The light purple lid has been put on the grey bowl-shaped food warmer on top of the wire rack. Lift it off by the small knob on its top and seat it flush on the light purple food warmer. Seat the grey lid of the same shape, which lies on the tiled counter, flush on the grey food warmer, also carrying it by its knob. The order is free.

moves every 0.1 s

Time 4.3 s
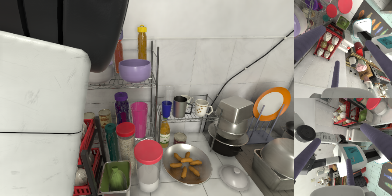C527 R567519278420547537555535576116e635545175 L472510361500600500576500436116e484493276

R499499499 L499499499500500500488
L496498501500500501500
L491495505501501503476
L483490513502503507500
L475485521503504511488
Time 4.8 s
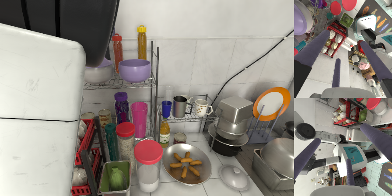C527 R567519278420547537555535576116e635545176 L468507364494600501575505434092e483493279

L468482529504505514500
L464481535505505516488
L464484539507506516500
L465488542508507516488
L470494542510507514500e498506519
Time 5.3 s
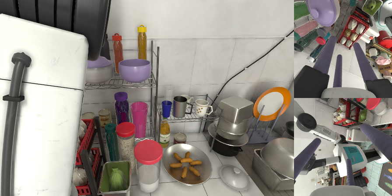C527 R567519278420547537555535576116e635545175 L450499384467594513562532428055e477495295

L476501541511506511500e501503509
L482507539511506509493e500500502
L489514537512506506500e501498495
L494519534512506504500e501497490
L499524532512506502500e494494486
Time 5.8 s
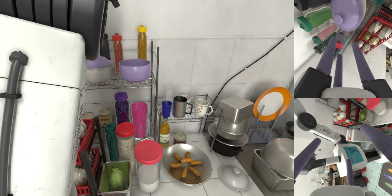C527 R567519278420547537555535576116e635545175 L441506408457583536547555431048e476496296

L505529530513506499500e491493483
L507529525512506498500e495495485
L507521517509504498500
L505513509506502498500
L503507503
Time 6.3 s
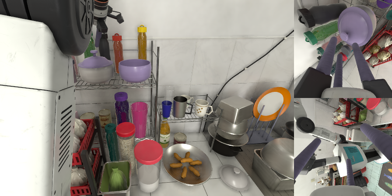C527 R567519278420547537555535576116e635545175 L444518418462577551544564437048e473493290

L501502500502501499500
hold
hold
hold
hold
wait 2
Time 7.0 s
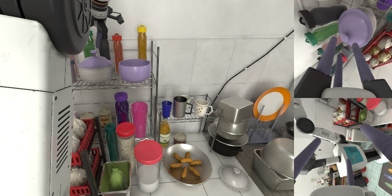C527 R567519278420547537555535576116e635545175 L444519419463577553544564438048e473493289

L499499497
hold
hold
hold
L498502501
L496506504
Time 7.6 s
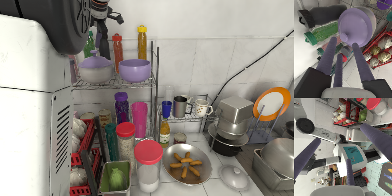C527 R567519278420547537555535576116e635545175 L444519419463577553544564438048e473493289

L493513509
L490518512
L490519513
L491517511500501501500
L493515508
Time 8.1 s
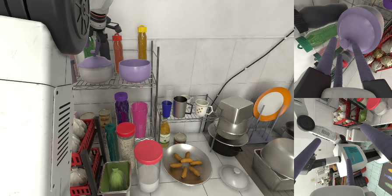C527 R567519278420547537555535576116e635545175 L440528425463577552544564437048e470494294

L495511505500500500500
L496508503
L496507502
hold
hold
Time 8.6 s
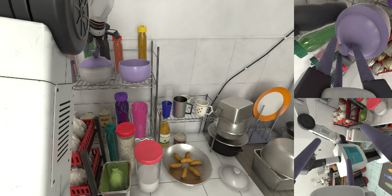C527 R567519278420547537555535576116e635545175 L438533428463577552544564437048e469495297

hold
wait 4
L500499499501500500467
L500500500
hold
hold
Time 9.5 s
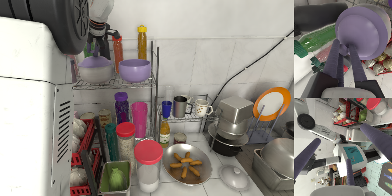C527 R567519278420547537555535576116e635545175 L438533428463576553544565438030e469494297

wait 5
L499501499
hold
hold
hold
L500494499
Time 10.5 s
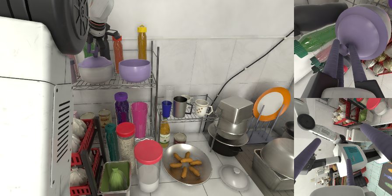C527 R567519278420547537555535576116e635545175 L438533428463576553544565438030e469494296

L503486498499501500500
L515478495500504500500e504500498
L530474492500508500500e506499493
L545479494500512500500e507498492
L554488497500514500500e507499494
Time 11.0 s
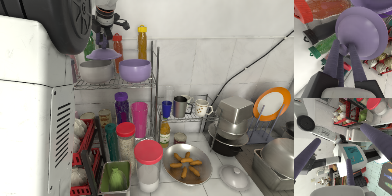C527 R567519278420547537555535576116e635545175 L453524427471577557534564432030e471494294

L557495501500514500500e507501497
L556500505500514499500e507502501
L552506508500514499500e501502506
L546509508500513500500e495502509
L533509506501509499500
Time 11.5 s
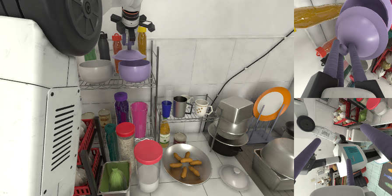C528 R567519278420547537555535576116e635545175 L482526430485577563516564425030e472494295

L520507504501505499500
L510504502500503499500
L504502501
L500500500500501500500
hold
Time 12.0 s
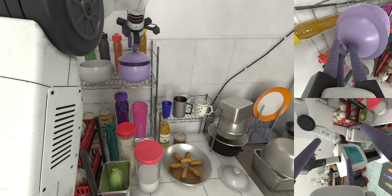C527 R567519278420547537555535576116e635545175 L486528432489577563514564425030e472495296

L499499498
L499499498
hold
L499503499501500500500
L499507500501500499500e495500501
L499508500501500499500e492500502
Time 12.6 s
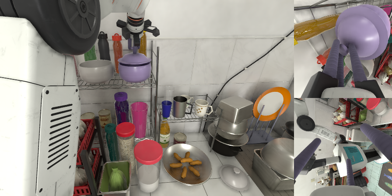C527 R567519278420547537555535576116e635545175 L486531432489576564514565425030e471495296

L498507499e494500502
L499507499e498500502
L500505499e500501502
L500502498e501501502
Le501501502
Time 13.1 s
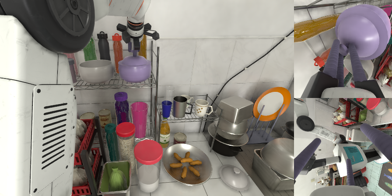C527 R567519278420547537555535576116e635545175 L486534432489576564514565426030e469494296

hold
hold
L499500499500500500510
L499500499500500500508
hold
hold
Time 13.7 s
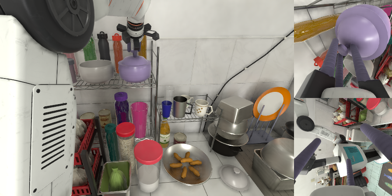C527 R567519278420547537555535576116e635545175 L486534432489576564514565426038e469494296

L499497497
L500494495
L501488491500500500506
L501482486
L502477483500500500509
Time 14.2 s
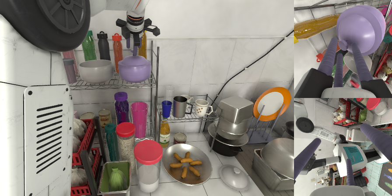C528 R567519278420547537555535576116e635545175 L487528428489576564514565426047e469493293

L502476482
L502481485
L501487490
L500493495
hold
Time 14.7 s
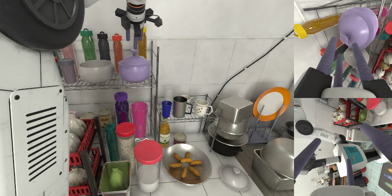C527 R567519278420547537555535576116e635545175 L488521423489576564514565425047e469492289

hold
hold
hold
hold
L502493500501500499500
L506485502502500499500
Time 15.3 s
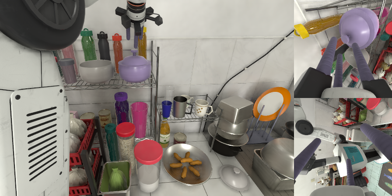C527 R567519278420547537555535576116e635545175 L489519423490575565514566426047e469492289

L514475504503501499500
L523466505504503499500
L533464505504505499500
L542469504505507499500e520509516
L550482501504509500500e517508513
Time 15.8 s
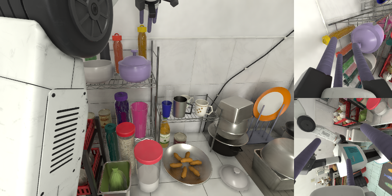C527 R567519278420547537555535576116e635545175 L506502426497571571509571430047e475495296

L554494497503510501500e511506510
L552507494503511501500
L550518492502512502500
L547525490501511502500e503501502
L544530489500511502500e502501502
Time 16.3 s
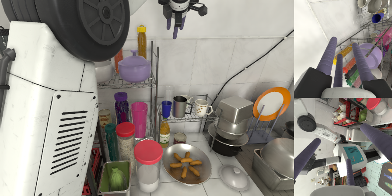C527 R567519278420547537555535576116e634545175 L535511423508569572492573432047e479497297

L541533489500511502500e504501501
L539536489500510502500e501502505
L537538488499510502500
L535539487499510502500
L534540487500510502500
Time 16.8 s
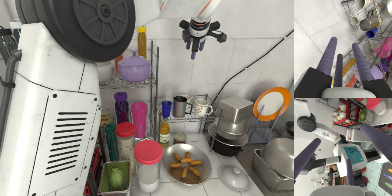C527 R567519278420547537555535576116e635545175 L556532417518570569475571434047e481497298

L533542487500509502500
L532543487499509502500
L531543487499509502500e505508515
L529544488499509501500e506509515
L527544488499509501500
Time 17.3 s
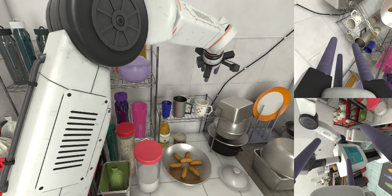C527 R567519278420547537555535576116e634545175 L574557410527572564461569439047e485500302

L527544487499508501500
L527545486499508501500
L526546487499508501500
L525546487499508501500
L524546487499508501500
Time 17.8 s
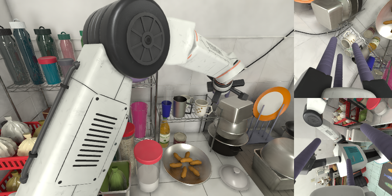C527 R567519277420547537555535576116e634545175 L590583404534574558451566444047e493506307

L523547487499508501500e523516509
L523547487499507500500e524517508
L522547487499507500500
L521548486499507500500
L520548487499507500500
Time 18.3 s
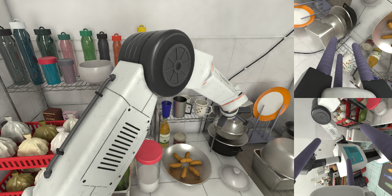C527 R567519277420547537555535576116e634545175 L603610396540576551442564450047e505515312

L519548488499506500500
L519548487499506499500
L518549487499506499500
L516549487499506499500
L515549487499505499500
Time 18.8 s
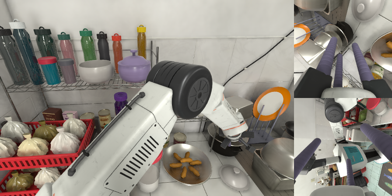C527 R567519277420547537555535576116e634545175 L614638390546577545437564455047e517529316

L515550487498505499500
L514550488498505498500
L512550488498505498500
L509548488498504498500
L507543490498503498500
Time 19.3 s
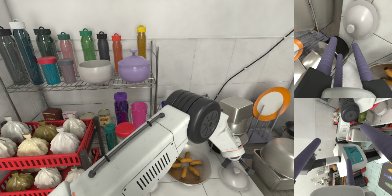C527 R567519277420547537555535576116e634545175 L621667383551578537435563458047e527548320

L505532492498502498500
L502521495
L500511497
L499505498
hold
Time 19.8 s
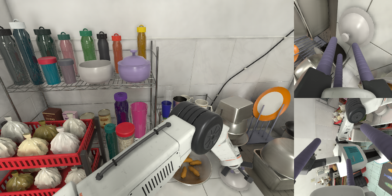C527 R567519277420547537555535576116e634545175 L623676381552577536435563458047e530557320

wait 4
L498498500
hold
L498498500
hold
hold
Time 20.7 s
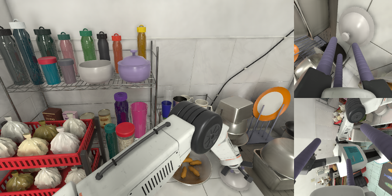C527 R567519277420547537555535576116e634545175 L623675381552577536435563457047e530557320

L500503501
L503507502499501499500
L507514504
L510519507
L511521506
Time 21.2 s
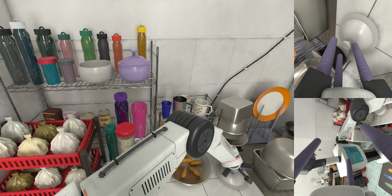C527 R567519277420547537555535576116e634545175 L627683384553578534435563457047e529566324

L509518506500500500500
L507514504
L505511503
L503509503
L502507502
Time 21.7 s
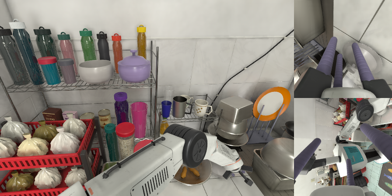C527 R567519277420547537555535576116e634545175 L631690386553578534435563457047e528579328

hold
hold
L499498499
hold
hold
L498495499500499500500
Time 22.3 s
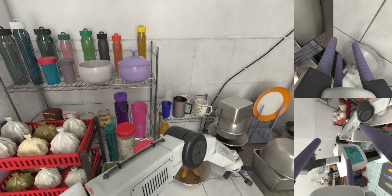C527 R567519277420547537555535576116e634545175 L631691387553578534435563457047e528581328

L498492499500497500500
L498489497500494500500
L496488495500490500500
L495486496500487500500
L492487498500486500500
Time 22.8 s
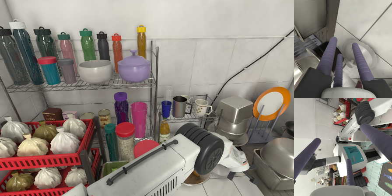C527 R567519277420547537555535576116e634545175 L630686385548578541442563448047e534574319

L489489503500486500500
L487492507500486500500
L486493510500485500500
L485494510501485501500
L484494511501485501500e503505496
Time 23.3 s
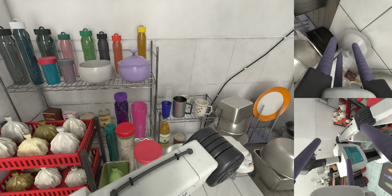C527 R567519277420547537555535576116e634545175 L623681390533578554460563433047e540571309

L483495511500485500500e500505502
L483495512500484500500e499507503
L483496512500485500500e499509505
L484500513500486501500
L487504515500487501500
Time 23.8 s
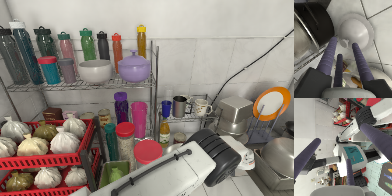C527 R567519277420547537555535576116e634545175 L615680397516578560480562424047e539573311

L493511516500492500500
L498518515
L500518512
L500514509501500500500
L500510506
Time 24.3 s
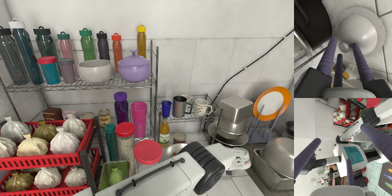C528 R567519277420547537555535576116e634545175 L615689404513578561484562424047e537589315

L499507504
L499503502
hold
hold
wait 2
L498500499500500500467
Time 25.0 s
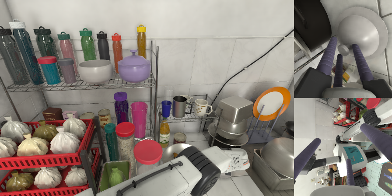C527 R567519277420547537555535576116e634545175 L615691406513578561484563424047e535594317

L497500500
hold
hold
hold
L498499499500500499500
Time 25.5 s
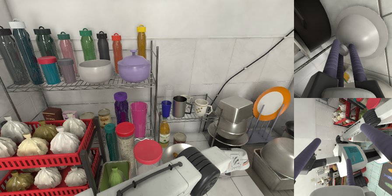C527 R567519277420547537555535576116e634545175 L615691406513578561484563424030e535595317

hold
hold
hold
L499493497
L501486494
L503472490
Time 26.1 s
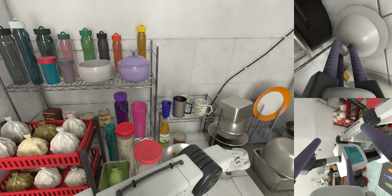C528 R567519277420547537555535576116e634545175 L616689405513578562484563424030e536591316

L503461487
L501453487
L498450486
L496448488
L493447490500501501500
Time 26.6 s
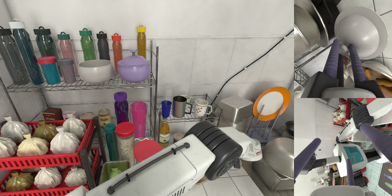C527 R567519277420547537555535576116e634545175 L617664398514577562484563424030e538564310

L490447492
L488447493499501500500
L485447494
L483448496500501500500
L483452497
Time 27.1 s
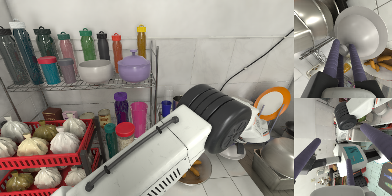C527 R567519277420547537555535576116e634545175 L610636394515577562482564425030e530538305

L483457498
L487467500499500500500
L491478501
L494488501
L496494500
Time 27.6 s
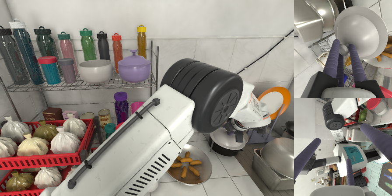C527 R567519277420547537555535576116e634545175 L605621394515578561482563424030e523527304

hold
L498498499
hold
L498498500500501500500
hold
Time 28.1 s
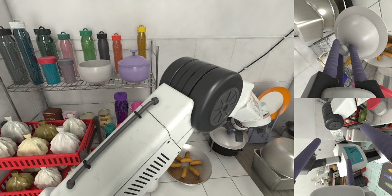C527 R567519277420547537555535576116e634545175 L605621394515578561482563424030e522526304

hold
L496493500
L493485499
L487473499
L481463500
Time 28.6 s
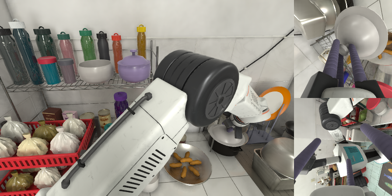C527 R567519277420547537555535576116e634545175 L602614394516578561481563425030e519522303

L477455500500501500500e478476496
L476452500
L475451501
L474452502
L473451503
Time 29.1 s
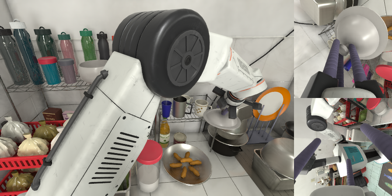C527 R567519277420547537555535576116e634545175 L590589394517577561480563425030e503508300

L473452503
L473452502e475486496
L473452502e476488495
L473451502e478490497
L473451503e480492497
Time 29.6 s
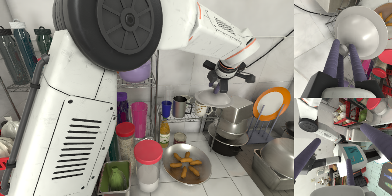C527 R567519277420547537555535576116e634545175 L577565396517578561480563425030e487499297

L474451503500499500500
L475451502500498500500
L475451501500497500500
L475451501500497500500
L475451501500496501500
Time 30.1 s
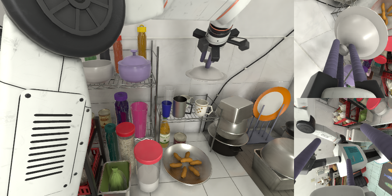C527 R567519278420547537555535576116e634545175 L562535397515578561483563424030e478495294

L475451501500495501500
L474451500500495500500e504499497
L473452500500494500500
L470453500500492500500
L467455500501491500500
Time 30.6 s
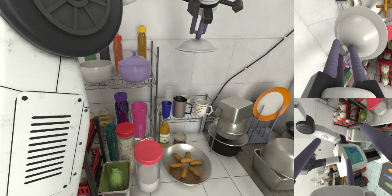C527 R567519278420547537555535576116e635545175 L548509397508578562491562422030e478495293

L462459501501489501500
L457465502500487501500
L452474502500486500500
L446482503500486500500
L442491504500486501500
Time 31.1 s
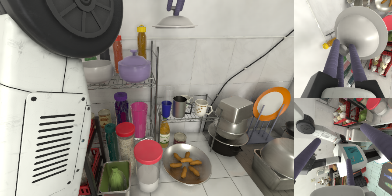C527 R567519278420547537555535576116e634545175 L523492399493578562509563423030e477495293

L444499505500486501500e489496494
L456503504500489501500e491497494
L469504502500493501500e492498497
R500500499 L475506502500494501500e494499497
L476505502500494500500e504499492
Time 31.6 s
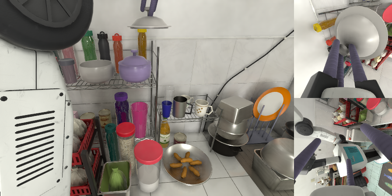C527 R567519278420547537555535576116e635545175 L502493401481578560523563425030e470492289

L473506503500494500500e515500487
L467508503500494500500e517500486
L463510503500493500500e513501489
L457513505500491500500e509501493
L452517508500490501500e505501497
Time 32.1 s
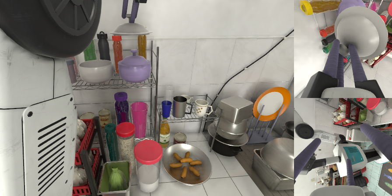C527 R567519278420547537555535576116e635545175 L483499404474578557533562429030e476492282

L450520510500490501500e500500501
L450522511500491500500e496500505
L452523513500492500500e493501508
L454525514500492500500
L456526517500492501500
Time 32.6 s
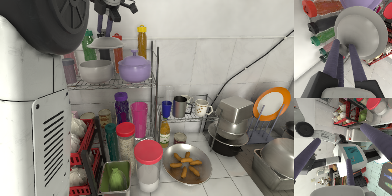C527 R567519278420547537555535576116e635545175 L457512411465578551544562435030e473492285

L458527520501493501500
L464527522501494500500
L470526524500496500500
L479520521500497501500e497507524
L488513516e501506517
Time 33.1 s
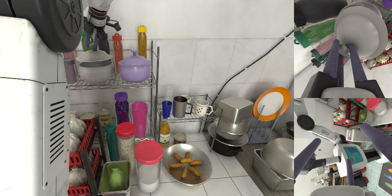C528 R567519278420547537555535576116e635545175 L439527424459578547550562440030e468494296

L495506508e500504511
L499502502e500502505
L500498499e501501503
L500498498e501501502
Le501502502
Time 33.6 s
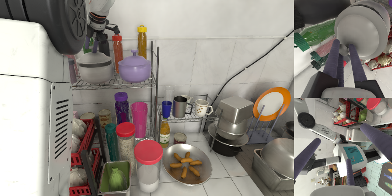C527 R567519278420547537555535576116e635545175 L437529427459578547550563440030e467495299

hold
hold
hold
hold
L501498496
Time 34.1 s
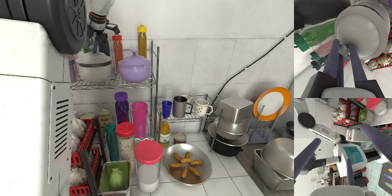C527 R567519278420547537555535576116e635545175 L437529427459578547550563440030e467495299

hold
hold
hold
L500500499
L500502501
L500505503501500499500
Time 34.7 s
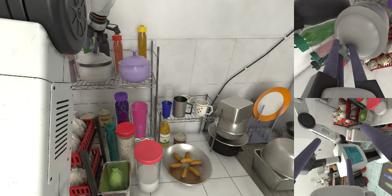C527 R567519278420547537555535576116e635545175 L438529427459578547550563440030e467495299

L500507503
L500508501
L500507500
L500505498
L500502498
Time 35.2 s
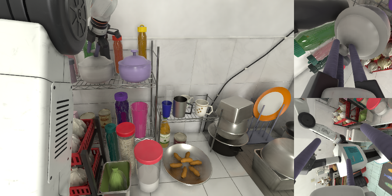C527 R567519278420547537555535576116e635545175 L438534428459578548550563441030e467495299

hold
hold
hold
L499500498500500500510
L499500498500500500508
hold
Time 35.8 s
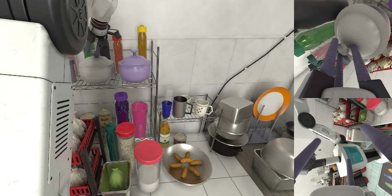C527 R567519278420547537555535576116e635545175 L438534428459577548550563441040e467495299

hold
L500498498
L502494496
L505486492500500500510
L509477487
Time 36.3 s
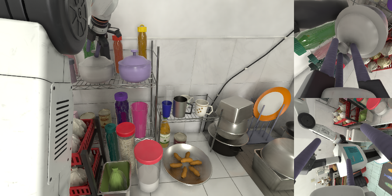C528 R567519278420547537555535576116e635545175 L439531427459578548550563441038e468495298

L513469483500500500540
L515463479500500500540e511498491
L515463479500500500540
L514468482500500500528
L510476487500500500520
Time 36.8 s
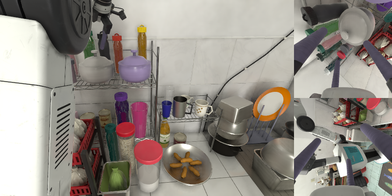C527 R567519278420547537555535576116e635545175 L446515418459577548550563441107e472494293

L506485492
L502492495
hold
hold
hold
hold
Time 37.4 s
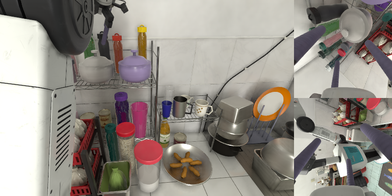C527 R567519278420547537555535576116e635545175 L449509415459577548550563441115e472493292

hold
L499500499
hold
hold
hold
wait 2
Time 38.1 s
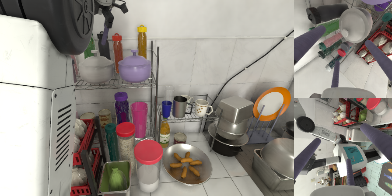C527 R567519278420547537555535576116e635545175 L448509415459577548550563441115e472493292

hold
hold
hold
hold
hold
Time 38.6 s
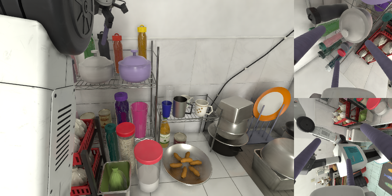C527 R567519278420547537555535576116e635545175 L448509415459577548550563441115e472493292

done
